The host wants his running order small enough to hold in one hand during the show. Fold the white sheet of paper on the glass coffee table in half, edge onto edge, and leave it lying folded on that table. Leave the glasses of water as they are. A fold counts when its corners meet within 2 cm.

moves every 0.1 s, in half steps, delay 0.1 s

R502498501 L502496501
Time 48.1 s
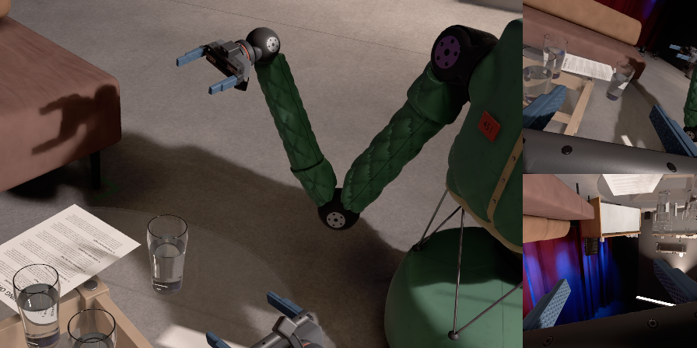C534 R473698643427511432568519430110e574799660 L505708461438518577576487564110e638768453

R501492503 L502492501
R501478503e501482498 L500478500e497482501
R500460500e501464498 L500460500e497464503
R502448501e501454498 L502446501e496454501
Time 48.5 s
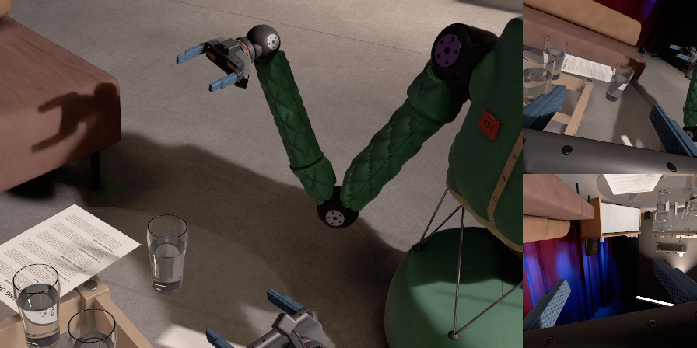C534 R473695643427511432568519430110e574798660 L505705461438518577575487564110e638766453

R502448501e496454501 L501446503e496454501
R502452501e498456499 L501450503e496456501
R500462500e508462496 L502462501e499460504
R499480502e512476495 L502480501e502476507
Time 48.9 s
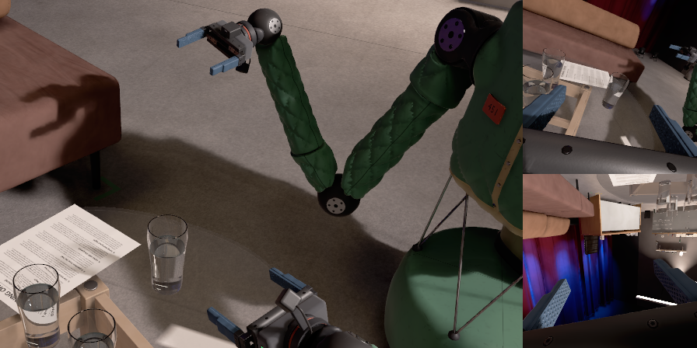C534 R473684643427511432568519430110e574786660 L505694461438518576576487564110e637754453

hold
R502498501
hold
hold
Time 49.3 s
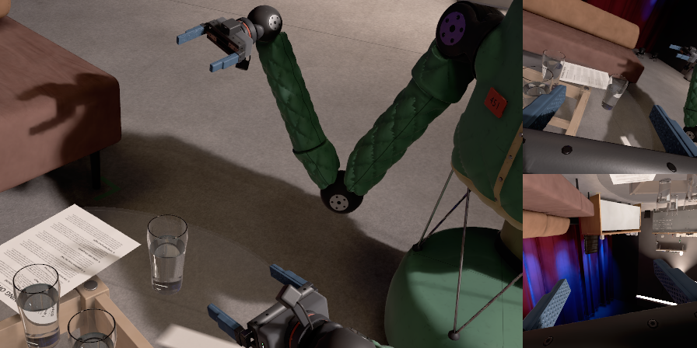C534 R473684643427511432568519430110e574785660 L505694461438518577575487564110e638753453

R485514474513494506494 L502496501472508535500
R467534445525486512488 L500496500444516570500
R459544430531482516500 L500498500430520587500
R461542433529482516494 L502496501431520585500
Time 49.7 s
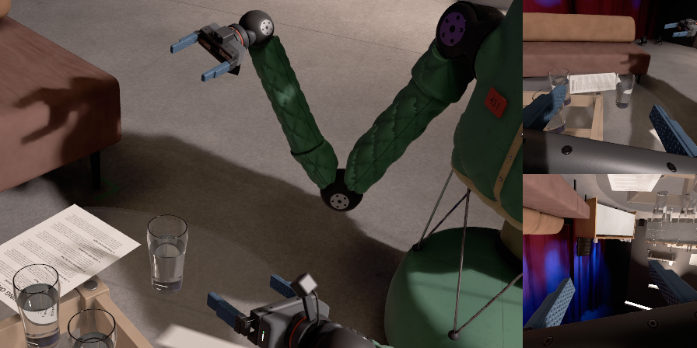C534 R468689635431516429571531437098e575784662 L505694461438518577578529556110e637754454

R462540435529484516500 L502496501431518585500
R461540433531484516494 L502496501430520587500
R463540433531482516500 L501498503431520585500
R461540437531482516494 L502496501433520585500
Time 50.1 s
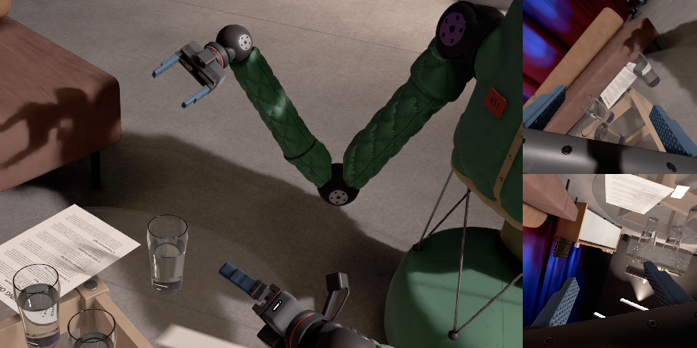C534 R459699619439525425573554459086e571782668 L505694461438518576537593508110e635756457

R461540437529484516500 L502496501433520585500
R460540435529484514494 L502496501431518585500e484506516
R460540435531484514500 L502496501431518585500
R461540437531484516494 L500498500431520583500
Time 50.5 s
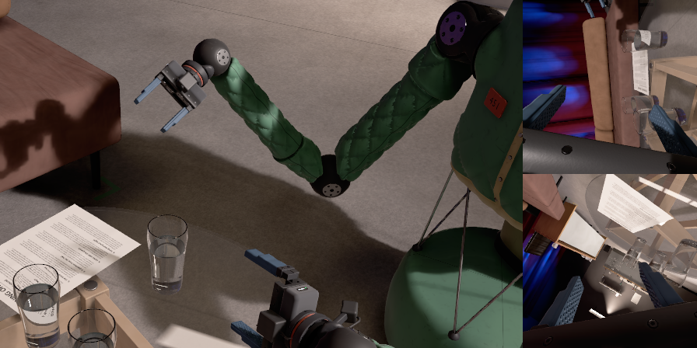C534 R451708607444534425571567478074e567779671 L505694461438518576482592464110e633757459

R460542437531482516500 L500496500430520587500
R460542435529482516494 L502496501430520587500
R461540439529484516500 L502496501431520585500
R461538437531484516494 L502496501430520587500
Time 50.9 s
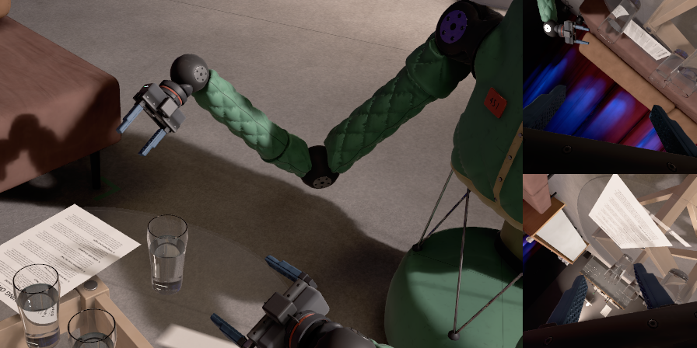C534 R442718593449545427564577503062e559774673 L505694461438518576432536436110e631757461

R459538438531484516500 L502496501433520585500
R460540437531484516494 L502498501430520587500e489506515
R459540438529484514500 L502498501431518585500
R461540439529484514494 L501496503433518585500
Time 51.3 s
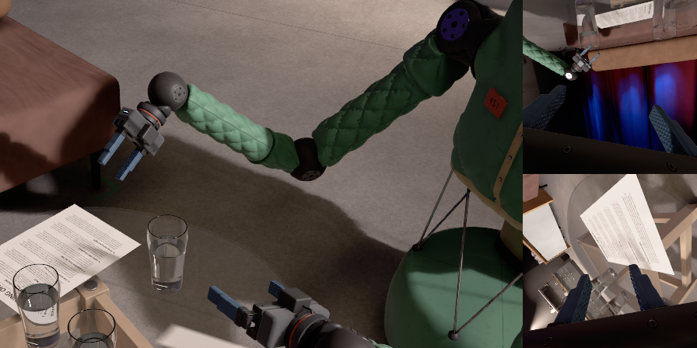C534 R432728577452557433551580531050e547766670 L505694461438518577428448454110e629758463

R461538439529484516500 L502496501433520585500
R463536444527484515500 L502498501437518578500
R476520465518490510500 L502496501459510550500
R492504487 L502496501483504520500
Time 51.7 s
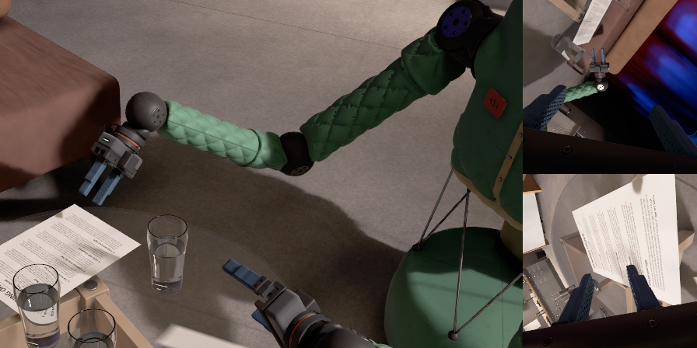C534 R424736566453564439539577551044e539760666 L505694461438518577464407493110e629759464

hold
R502496501 L500496500
hold
hold
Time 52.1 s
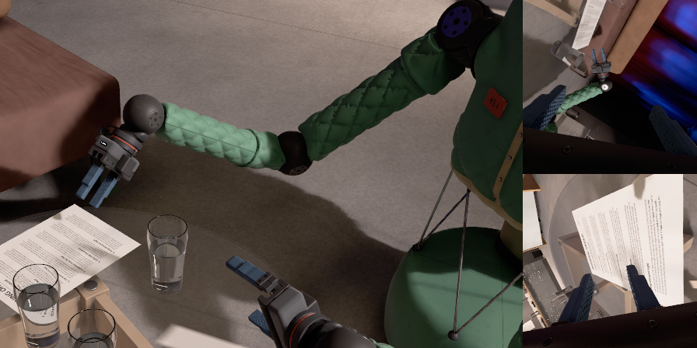C534 R424736566453564439539577551044e539760666 L505694461438518576466406494110e629758464

R504494501 L501496503
L501494503
hold
L502496501
hold
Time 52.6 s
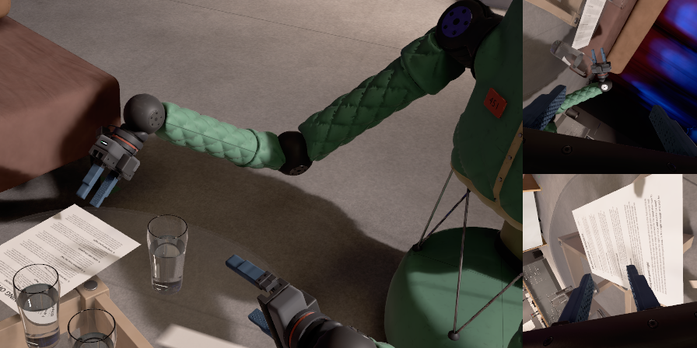C534 R424736566453564439539577551044e539760666 L505693461438518577466406494110e629758464

hold
R488518486
R476542469
R474552464500498500500
R476546469
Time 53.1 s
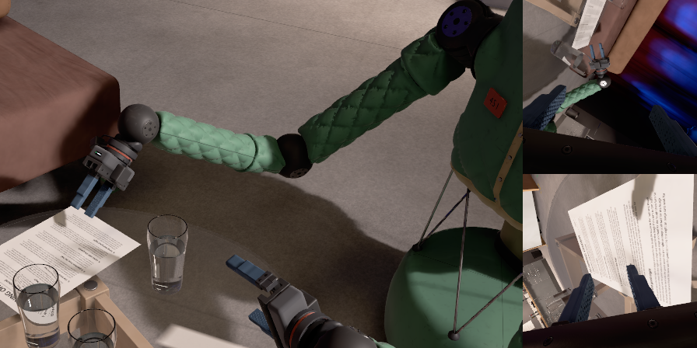C534 R420744561454564439539577551044e539760661 L505694461438518577466406494110e629758464

R483536480
R492530487
R497526495
R499522497
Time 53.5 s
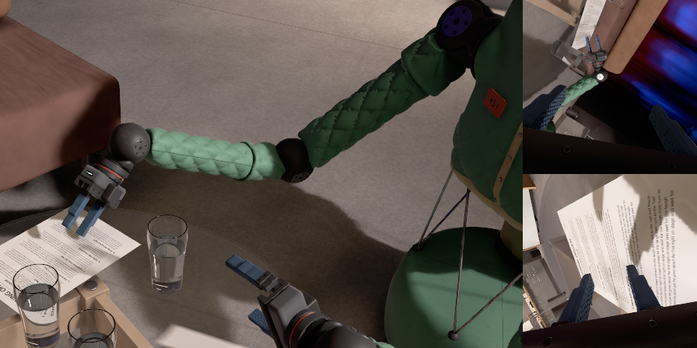C534 R418751558454564439539577551044e540761658 L505693461438518577466406494110e629758464

R500514500
hold
hold
hold
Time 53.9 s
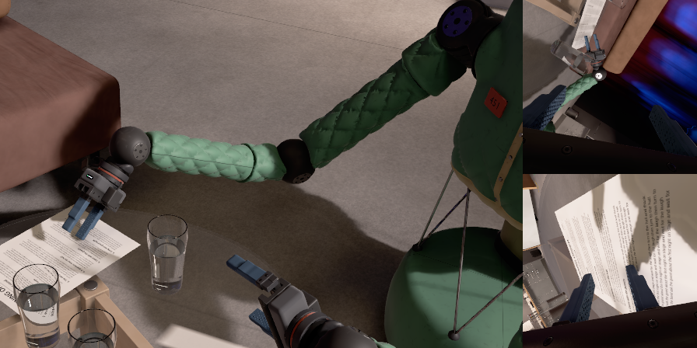C534 R418752558453564439538577551042e540761658 L505693461438518577466406494110e629758464

R527508526
R556508554
R570508569
R569506566
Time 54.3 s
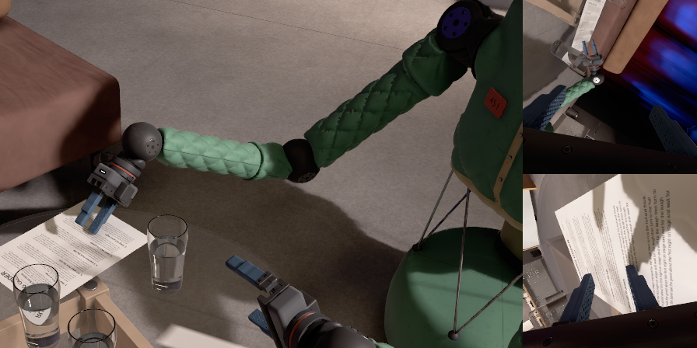C534 R425752565453563439538577551042e544764664 L505693461438518577466406494110e629758464

R569506566
R566506563e546518567
R556506554
R542506541
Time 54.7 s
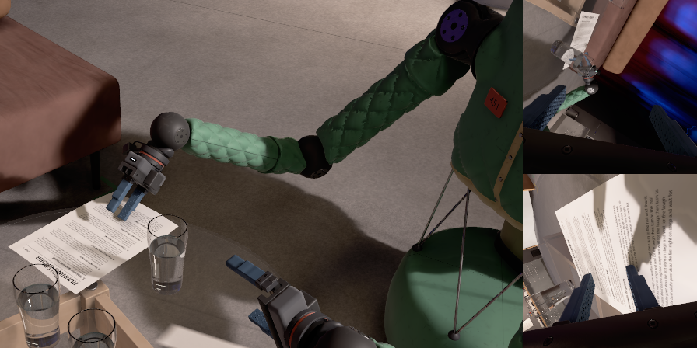C534 R440751579453563439538577551043e556770682 L505693461438518577466406494110e629758464

R523506520
hold
hold
hold
R506490506 L502496501
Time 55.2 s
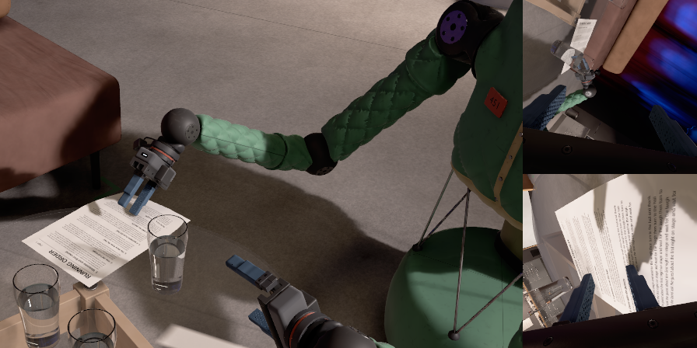C534 R443751582453563439538577551042e558771684 L505693461438518577466406494110e629758464

R512478514497500501500
R526472531491500508500
R538476550486500512500
R549484564481500515500 L502496501
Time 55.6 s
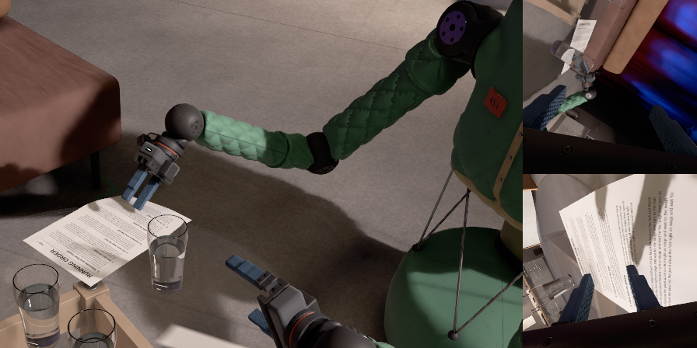C534 R446748587451559436536580547044e565773691 L505693461438518577466406494110e629758464

R553488565478500516500
R549498562477500518500
R544508554476500517500
R530524537475500519500
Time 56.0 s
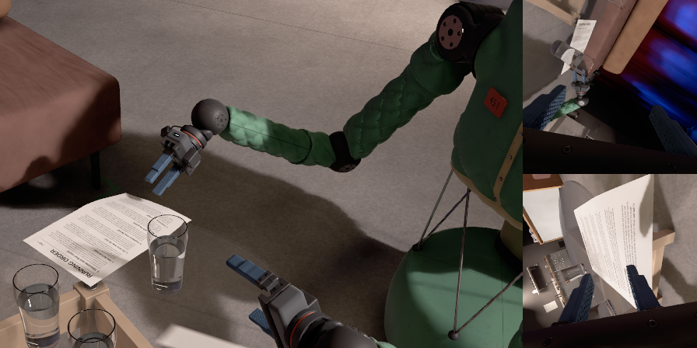C534 R457747600445542428525591534044e585779702 L505693461438518576466406494110e629758464

R518536523474500521500
R514546515472500520500 L503498499
R512544514475500519500
R508526509486500512500
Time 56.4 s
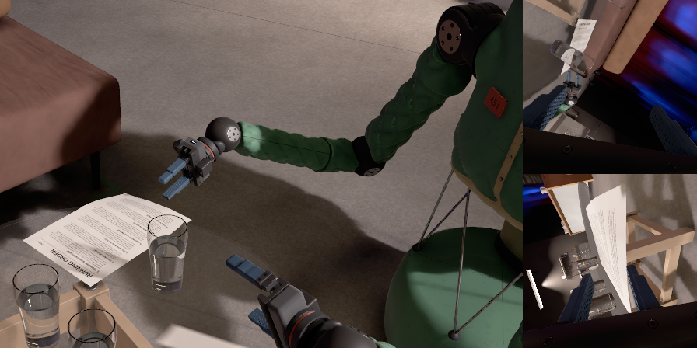C534 R461754605441522422513597518044e598783703 L505693461438518577466406494110e629758464

R503508505 L500498500
hold
hold
hold
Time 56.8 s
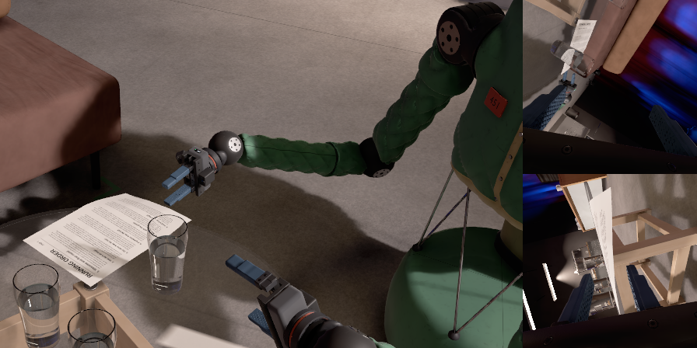C534 R461758606440514421508599512044e602783704 L505693461438518577466406494110e629758464

hold
R501496498
R501496496
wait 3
R487498483497502501496
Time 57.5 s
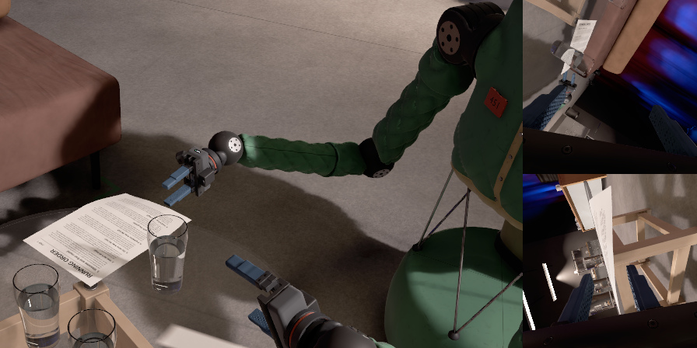C534 R461758606440514421508599512044e602783704 L505693461438518576466406494110e629758464

R474500464497502501493
R469500459497500501500 L502498501
R472498462497500501496
R478498470 L502496501
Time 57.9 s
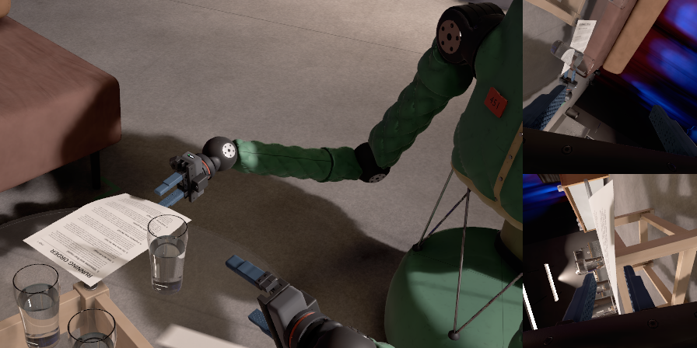C534 R456758599440512421508599510033e597785696 L505693461438518577466406494110e629758464

R485494476
R493496489
hold
hold
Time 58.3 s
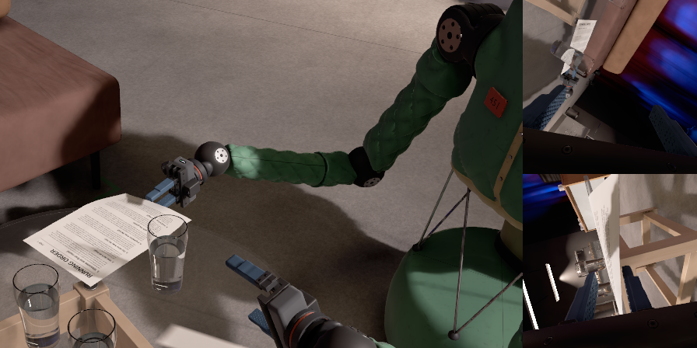C534 R453758595439512421507599509033e594785693 L505693461438518577466406494110e629758464

R500496500500500500467
hold
hold
R502498501
hold
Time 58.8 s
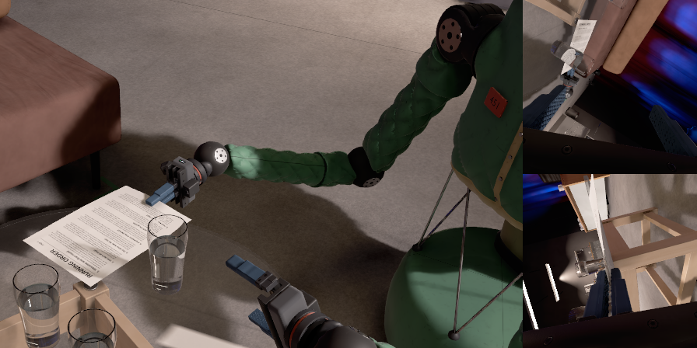C534 R453758595439512421508599509002e594785693 L505693461438518576466406494110e629758464

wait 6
R501498503
hold
hold
hold
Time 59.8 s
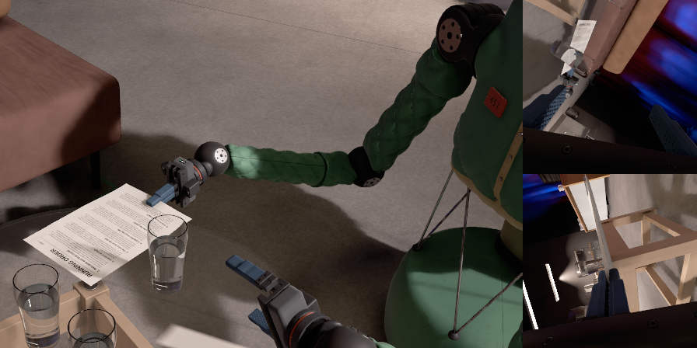C534 R453758595439512421508599509002e594785694 L505693461438518577466406494110e629758464

R501478498511500491500 L495498528487494502500
R499460497523500482500 L487498555473488506500
R498450499530500478500 L485496565466484508500
R499450502531500476500 L485498565464484507500e501508509
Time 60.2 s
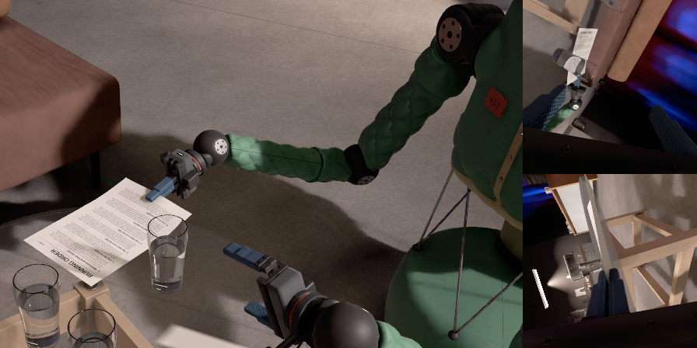C534 R453753595441525423516597519002e590784694 L503693468433525570469405505110e630759464

R502452501530500478500 L485498565466486508500
R499452502530498478500 L485496565466486508500
R500446500530496478500 L485496565465484510500
R500444500528496478500 L487494561466484508500
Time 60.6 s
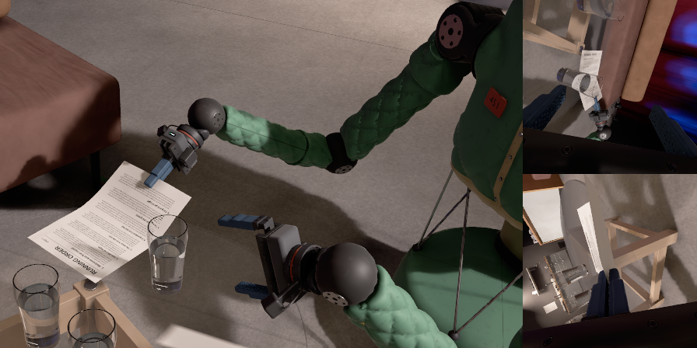C534 R453742595449553433532585543002e569774696 L499693484423539551473408528110e630760465

R500442500528496478500 L486496563466486508500e487500508
R500440500530494478500 L485494560466486508500e481500513
R500436500530494478500 L487496561466486508500e479498512
R502428501530494478500 L487492561466484508500e477496514
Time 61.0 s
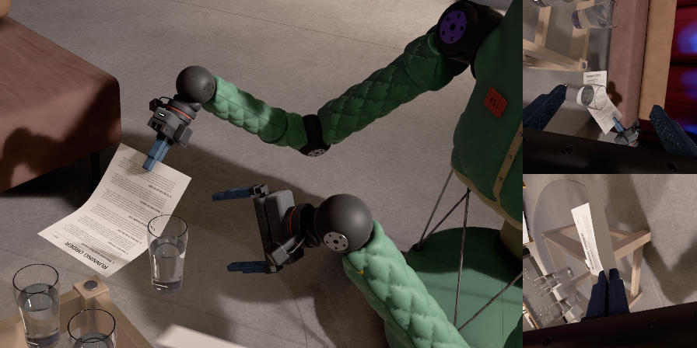C534 R452732595460572443542570558002e554764696 L496693496417545534473415546110e628759466

R504424501530494480500 L488494563466484508500e472494516
R501422503530492480500 L488496563467486506500e469494517
R502418501530492480500e409400488 L489502568468488502500e464492520
R501412503531494481500e407374508 L491504575466488500500e459490524
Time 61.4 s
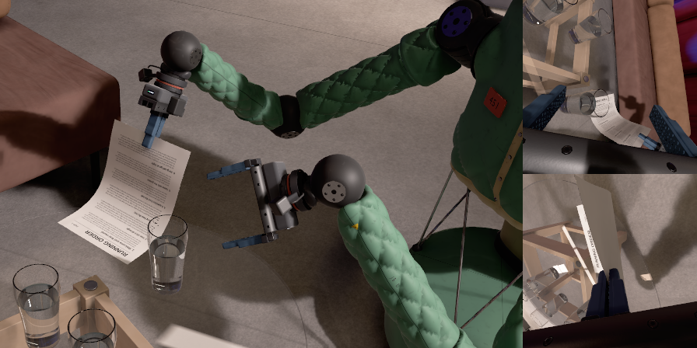C534 R452714595476589461548546575002e530742692 L492694511412547511470430565110e620757470

R501408504528496484500e418376505 L494508576467488498500e456488526
R501408503524494485500e434402477 L495516574470488495500e457488528
R501416498521494486500e444406478 L496516570475492492500e457486530
R501426496518496489500e451390501 L500518565478494491500
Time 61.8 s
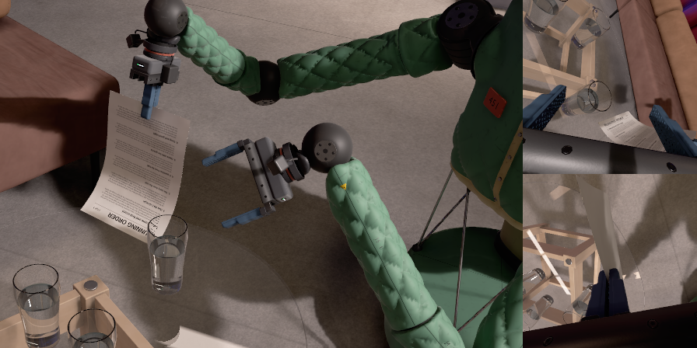C534 R452696596488597478549525584002e515717691 L491697527414551493462447576110e610754476

R502430501518498491500e459378523 L501518561480494489500
R502444501513498492500e471400518 L501522568478492489500
R500470500e487454506 L498528584475490486500
Re498494499 L498536585474490483500
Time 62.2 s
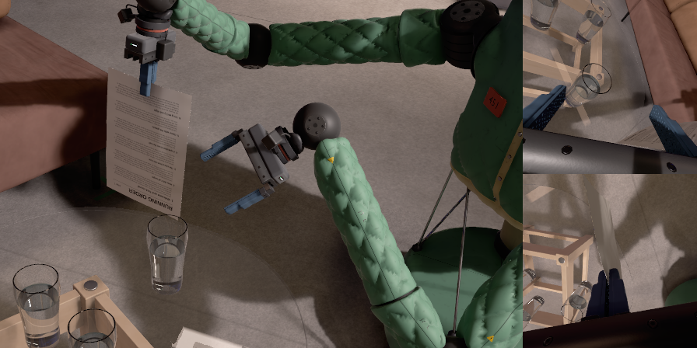C534 R452686596493599488549514586002e509697695 L490702542419555479454464581110e600751483

L495544582472492483500
L491550568474492483500
L487558561476492482500
L480570542478492483500
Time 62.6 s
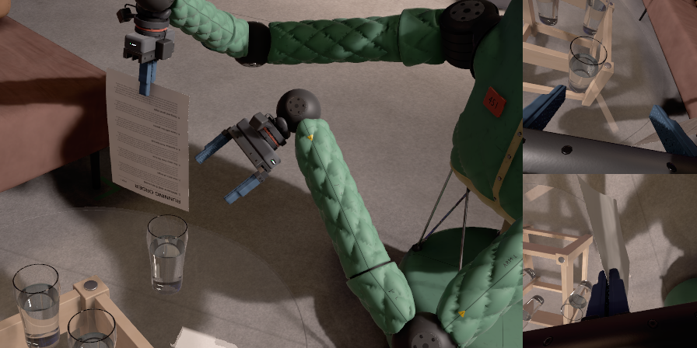C534 R452686596494599487549514586002e509697695 L488712556428559464446484583110e592747491

L472584521483494482500
L475572505488496486500
L489536501
hold
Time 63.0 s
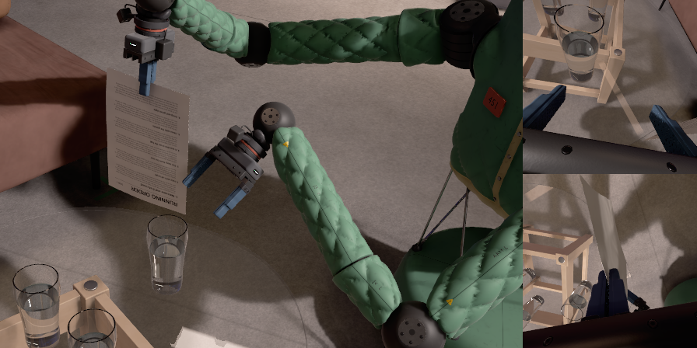C534 R452686596493599487549514586002e509697695 L483728560436562454442500581110e588746496

hold
hold
hold
hold
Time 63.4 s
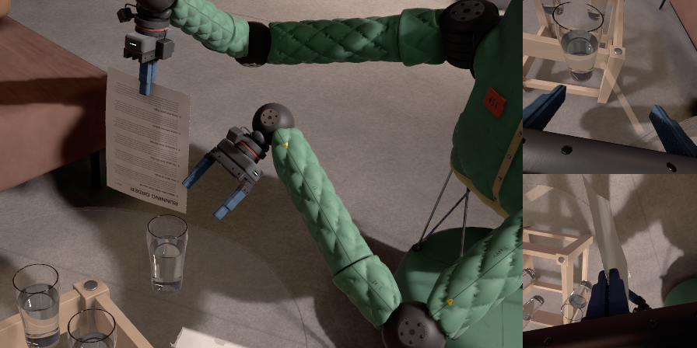C534 R452686596493599487549514586002e509697695 L483728560436562454442500581110e589747496

R503496497
L501496496
hold
hold
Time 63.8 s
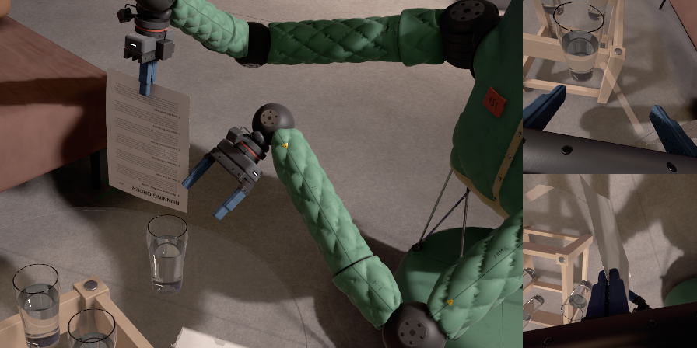C534 R452686595493599487549514586002e509697695 L483728560436562454442500581110e589747496

L502496501
hold
hold
R503496499
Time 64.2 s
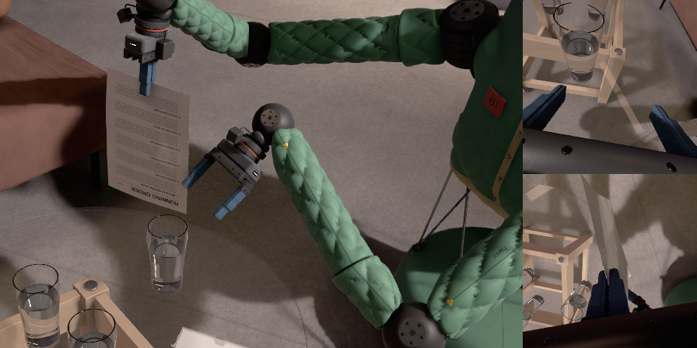C534 R452686595493599487549514586002e509697695 L483728560436562454442500581110e589747496

hold
R501498496
R489508475502500501500e491484489
R477518453503500499500e483460482
R469520440503500499500e478450470
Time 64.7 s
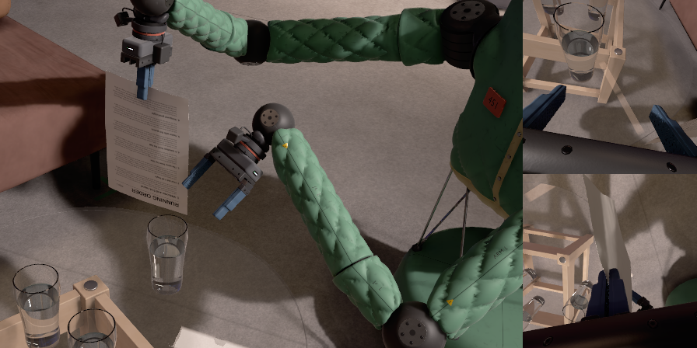C534 R449689590494599488549513586002e507693693 L483728560436562454442500581110e589747496

R463520431503500499500e477446461
R461522426e476444452
R459524426502500501500e479470436
R460532428e482498425
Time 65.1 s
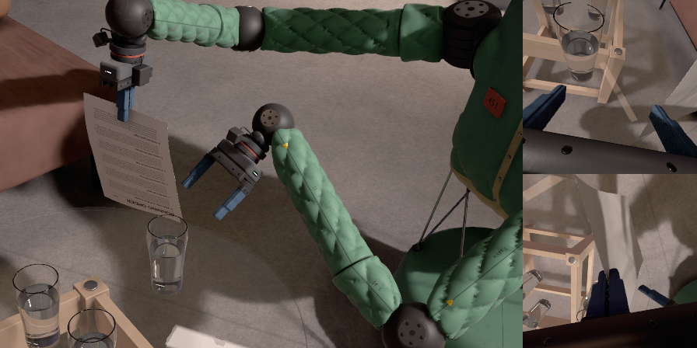C534 R442693578495599490549511586002e503683687 L483728560436562454442500581110e589747496

R464548430e487516424
R469554440e491520436
R473558445497500501500
R479554455494500504500
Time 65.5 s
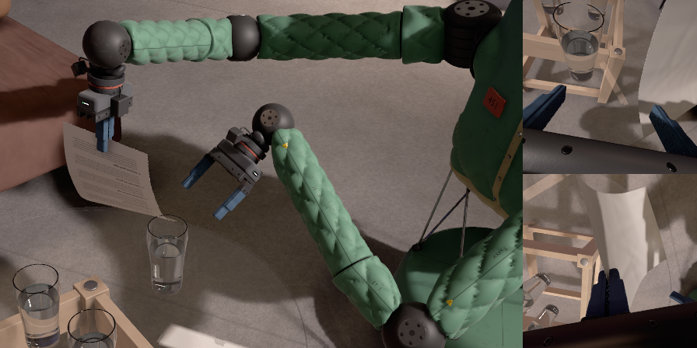C534 R433706562495599490549511586002e500685671 L483728560436562454442500581110e588747496

R484548465
R492528480497500503500
hold
hold
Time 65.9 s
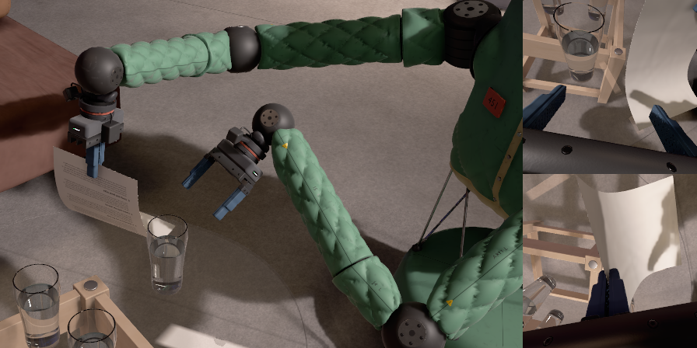C534 R431713557493599487549514586002e500688667 L483728560436562454442500581110e589746496

hold
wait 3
R501496503
hold
hold
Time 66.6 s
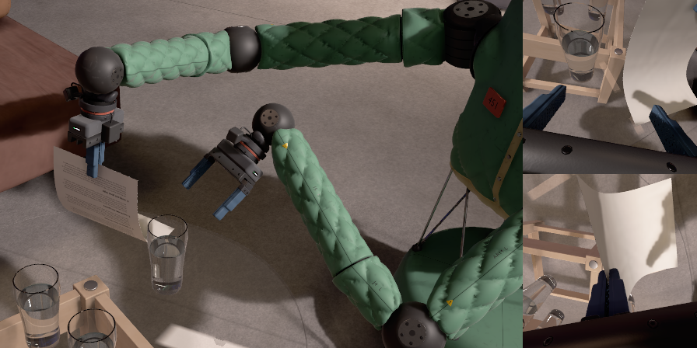C534 R431713558493599487549515586002e500689668 L483728560436562454442500581110e589746496

hold
hold
L485538501500498500500e510520514
L468578507
L463596509499496502500
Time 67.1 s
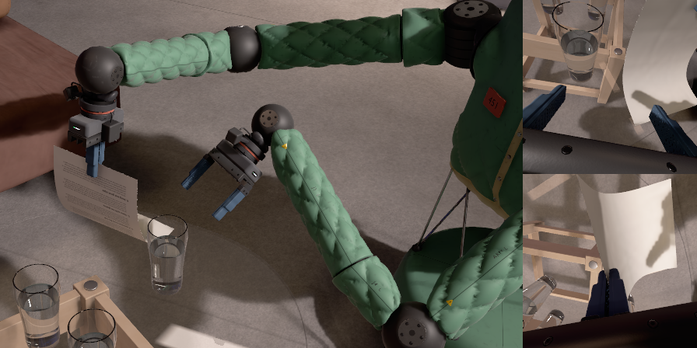C534 R431713558493599487549515586002e500689668 L482730560436562454441500581110e589748497

L466588508499496502500
L475572505
L485556501
L492538499500500500500
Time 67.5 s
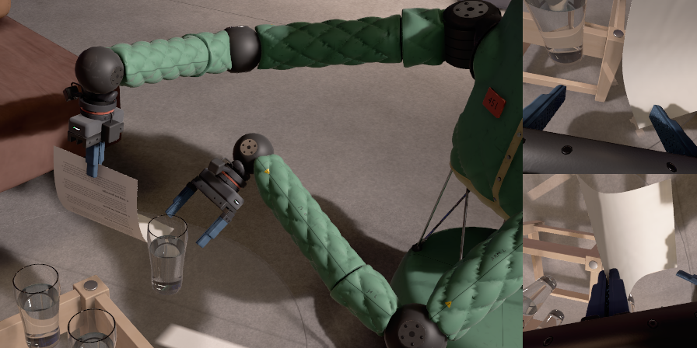C534 R431713558493599487549515586002e500689668 L474751562437562452439500579110e592753501

R502498501497500501500 L494528498
R503508503487500506500 L496514499
R504518508477500514500
R505524510469500517500 L502500501
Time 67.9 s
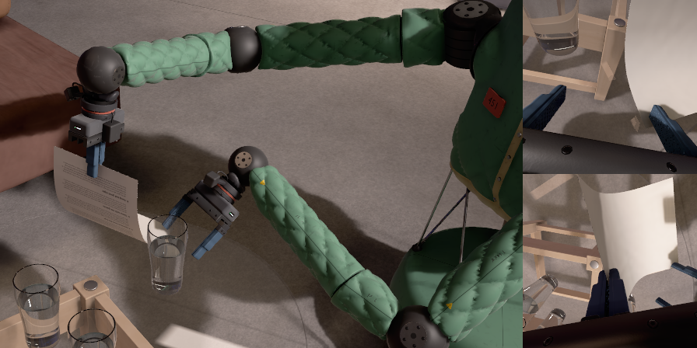C534 R431714558490598481548521585002e502693674 L473756562437561452439500579110e593754502

R505522510467498519500
R504522508467498519500
R504522508467500519500e532548563
R506520508467500517500
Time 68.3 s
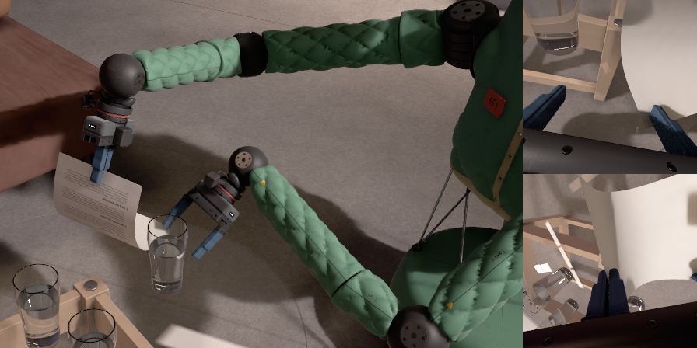C534 R431719560479590461544544578002e507701685 L473756562437561452439500579110e593754502

R506520513467498517500 L503500499
R508522513467498519500
R510520516467500519500
R512520516467500519500
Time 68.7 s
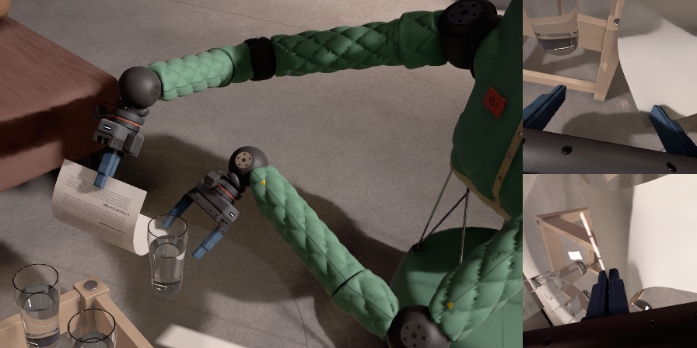C534 R433724563469575442536566566002e515710699 L473756562437561452439500579110e593754502

R513520519467498519500
R515520519467498517500
R514520521467500517500
R515520519467500519500e545536542
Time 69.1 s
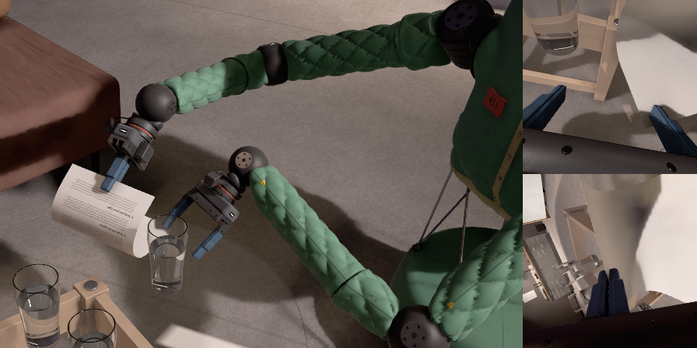C534 R435730567460551424525586545002e527721714 L473756562437561452439500579110e593754502

R516520522467498519500e544532539
R519518527467498517500e544528539
R521520532467498517500
R520516530472498516500e534520530
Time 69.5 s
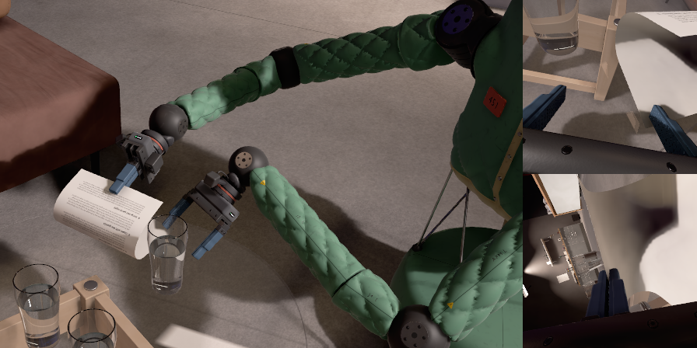C534 R439735573456526414513596523002e537725724 L473756562437561452439500580110e593754502

R516512522477500514500e536540512
R514510521480502510500e548570494
R510504516487502506500e542566486
R506500506494500504500e524544485
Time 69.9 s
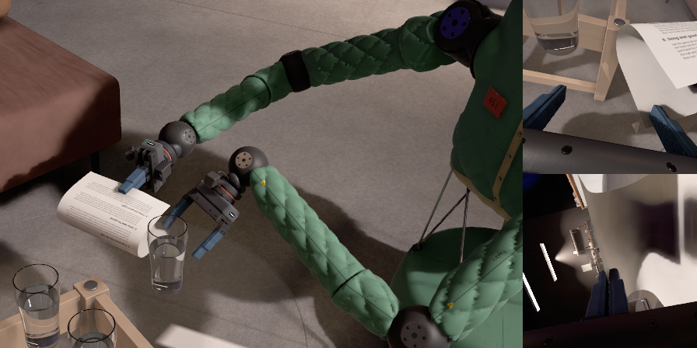C534 R441738578454508412505600507002e545734726 L473756562437561452439500580110e593754502

hold
hold
hold
hold
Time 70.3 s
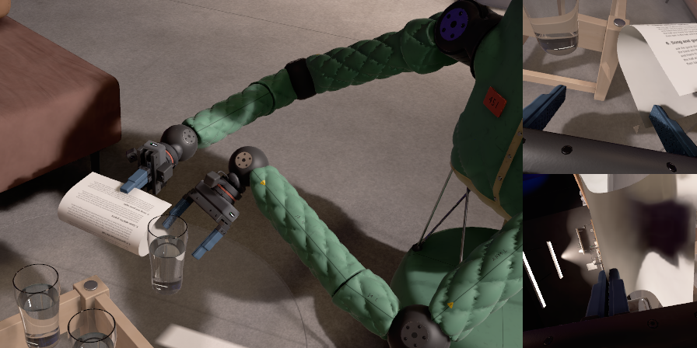C534 R442738579454507411503600506002e546735726 L473756562437561452439500579110e593754502

hold
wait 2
L507486498
R502498501 L516472495
R508514509 L537452484
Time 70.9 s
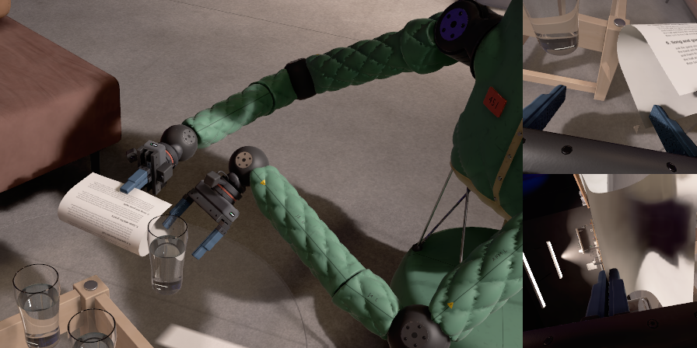C534 R442738579454507411503600506002e546735726 L474755561437562452439500579110e593754501

R512532516 L549438478
R510544514503502499500 L528422479500498500500e494488487
R508548509505502497500 L493414489503496499497
R504544506506500496500 L457428503506488494500
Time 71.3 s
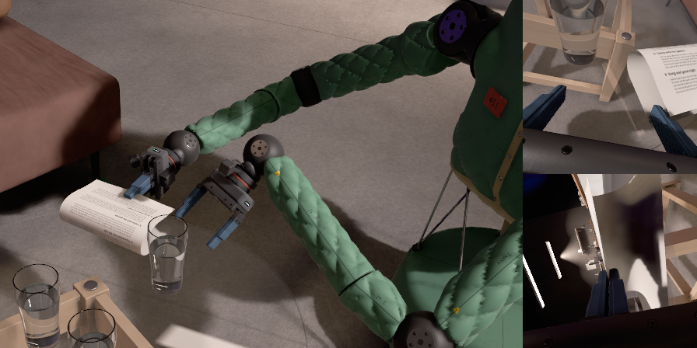C534 R443746582454508412504600507002e551741726 L480742558438562452439500579110e591751498

R504540501506500496500 L434456516509478490493
R502530501507500498500 L421476525513472487500
R503520499 L418488526514470488496
L416490527514468488500
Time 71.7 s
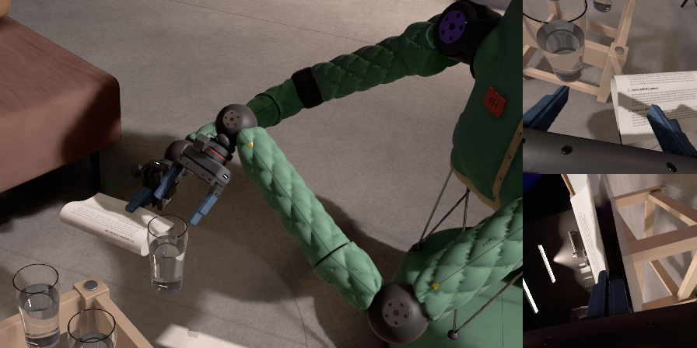C534 R443755582454513412506599511002e551741725 L465734561451570448427499568099e577741515

R503506499 L411496528514470488494
L410512524513476492500
L410526517511480493497
L427538512508486496500
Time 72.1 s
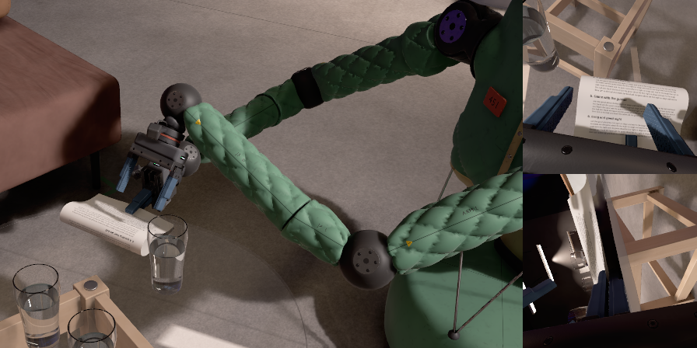C534 R443755582454513412506599511002e551742725 L446735566468579447414500551090e565726535

L444546509504492499500e476454549
L470556501e488476517
L488556492e499498502
L496552486499500502500
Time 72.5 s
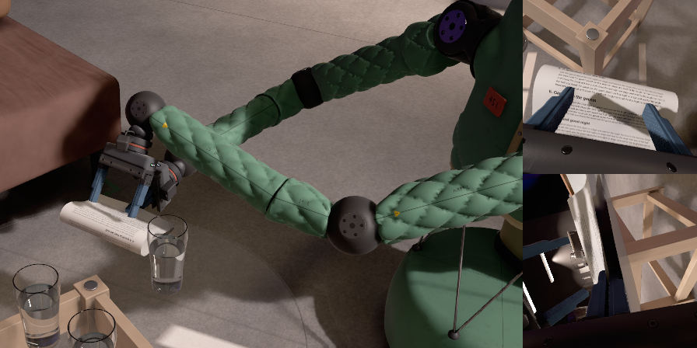C534 R443755582454513412506599511002e551742725 L436746568473580447411500546090e562721540

L493542483497500503500
L489528475492500506500
L486516470490500505500
L485506468490500505500
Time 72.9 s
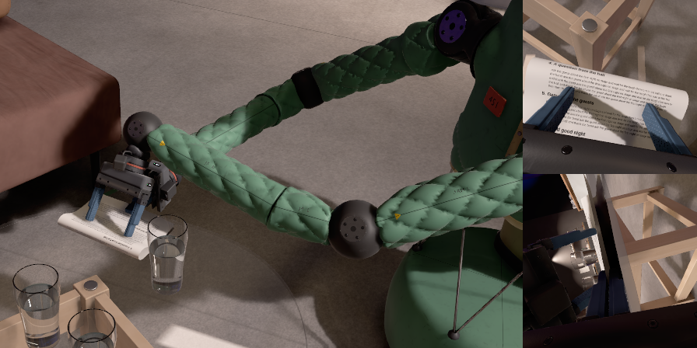C534 R443755582454513412506599511002e551742725 L434754565471578445411500546090e563723540

L485500468490500505500
L486498466489500507500
L485498470492500506500
L492504480494502504500
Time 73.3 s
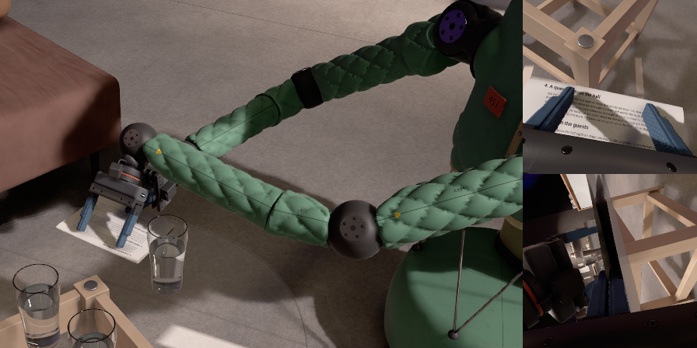C534 R443755582454513412506599511002e551742725 L431755558468573439411500546090e562721538

L498506493
L501506498500500500500
hold
hold
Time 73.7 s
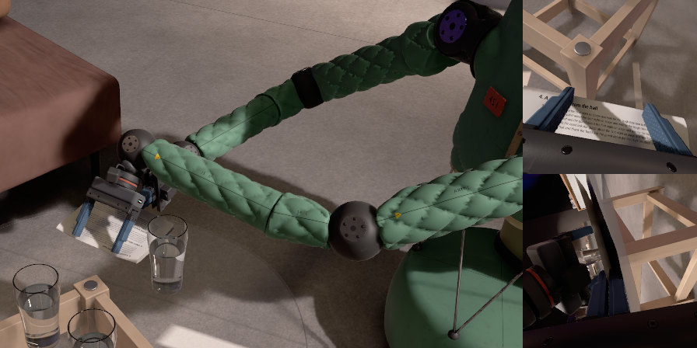C534 R443755582454513412506599511002e551742725 L429756555467571437411500546090e562721538

hold
hold
hold
R503494499
R503484499501500498514
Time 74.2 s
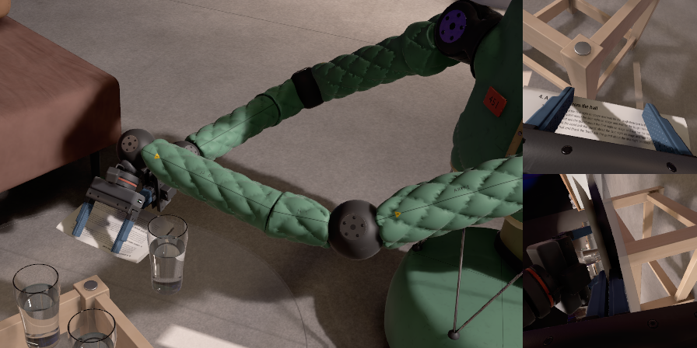C534 R443755582454513412506599511002e551742725 L429756555467571437411500547090e562721538

R503482499
hold
hold
R504494501 L501502496499500502500
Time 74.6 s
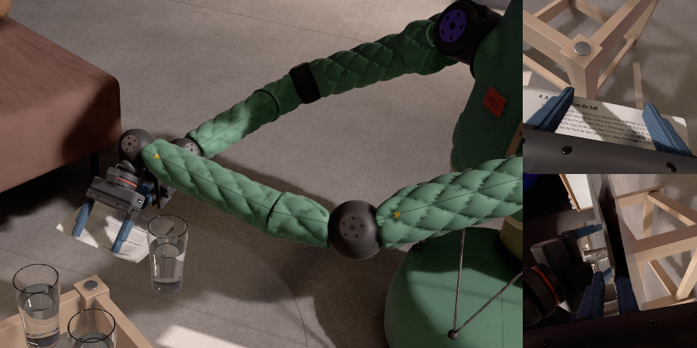C534 R443753582454513412507599512015e549739727 L429756555467571437411500547090e562721538

R506494508 L501500490497500503500
R512492516e511504510 L500498479494500504500
R517492526 L496498465492500506500
R520492536 L494498454492500506500
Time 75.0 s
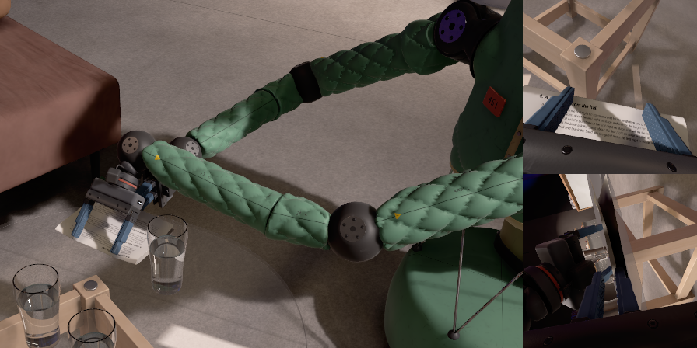C534 R445753584454513412507599511016e550738729 L429756554466568435412500547090e563721536

R523494539 L494498454492500506500
R523496539 L495500463492500506500
R514498523 L498500480494500504500
R506498506
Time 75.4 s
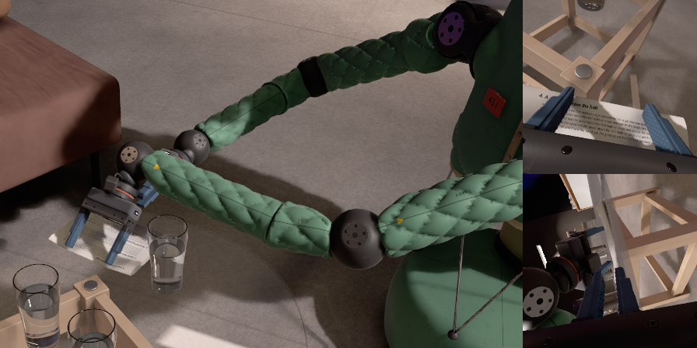C534 R449752592454513412507599512016e557737735 L428756545464562431412500547090e563722532

hold
hold
R501490542504500499508 L503484499
R501484587508500496529 L504464501
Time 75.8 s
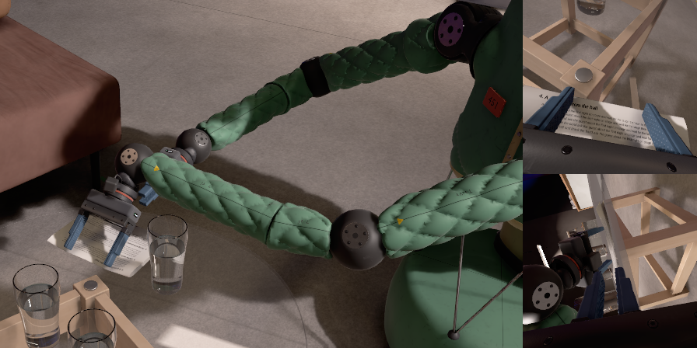C534 R449752594454514412507599512016e559736738 L428756544463561430411500546090e563722531

R497476600513500494500 L515434519
R489474593518500491540e500414559 L528416538502500501507
R477468583525500489539e477386551 L537412550503500499500
R471468577530500486540e468382540 L542418553503500497511
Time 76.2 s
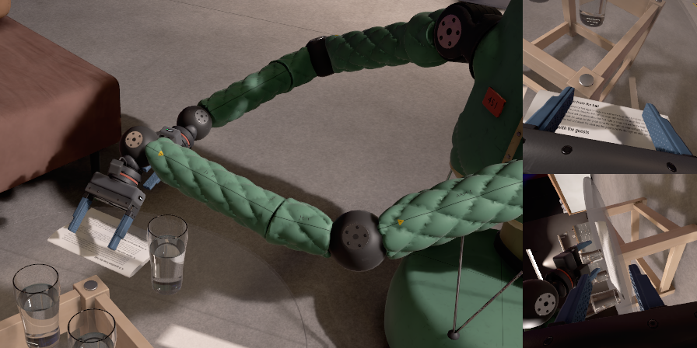C534 R448749612455523414511597520057e561723749 L430745549463562431412499547093e563721529

R467464577533500483533e470394528 L547420557505500497500
R470466572531500483500e478422516 L550422560505498497506
R483476545520500490500 L551422558505498497500
R495490515 L547428555505500497500
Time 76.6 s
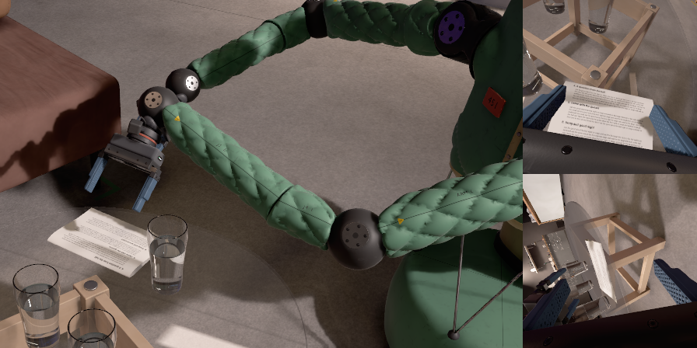C534 R441742630459548422523588542110e555697757 L441726562464565433411499547110e562719530

L531454533503500497500
R501496498 L513482513
L503496499
hold
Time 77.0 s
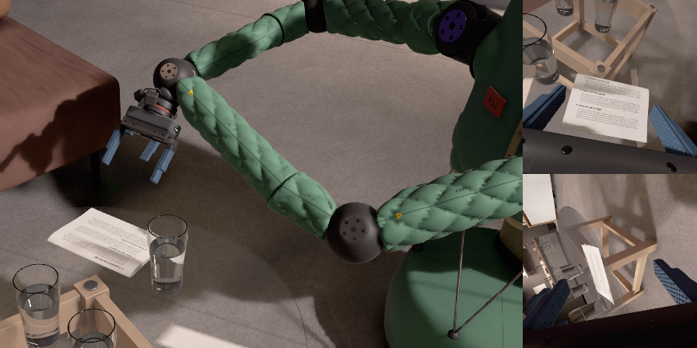C534 R441742631460550423523587544110e555697757 L446718568465567434412500547110e561718532

hold
L502496501
hold
R503496497 L502496501
L502496501
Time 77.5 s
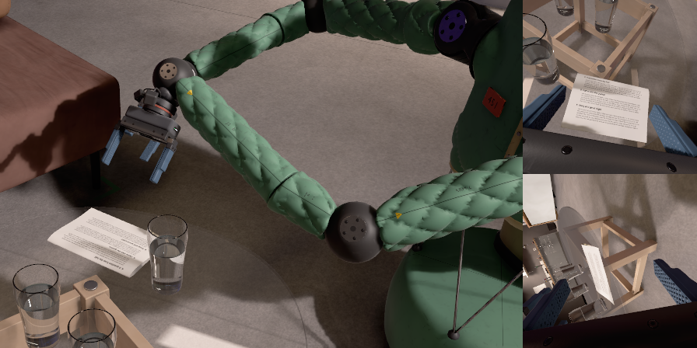C534 R441742630460550423523587544110e555697757 L446718568465567434411500547110e561718532

hold
hold
hold
hold
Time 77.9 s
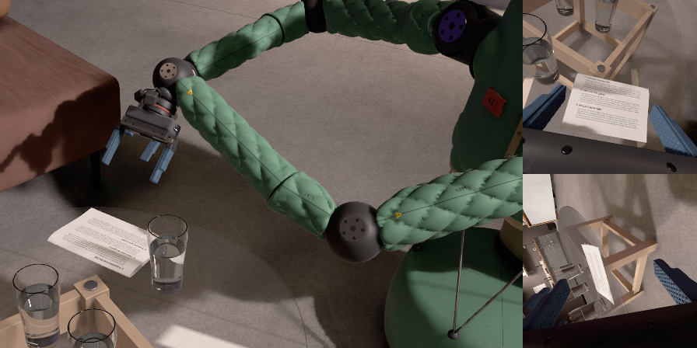C534 R441742630460550423523587544110e555697757 L446718568465567434411500547110e561718532

hold
hold
hold
hold
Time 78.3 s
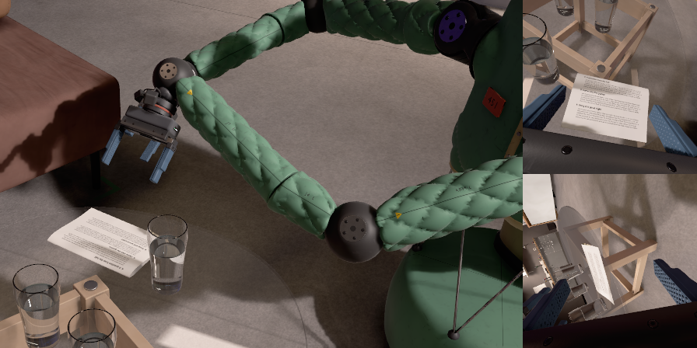C534 R441742630460550423523587544110e555697757 L446718568465567434411500547110e561718532

done
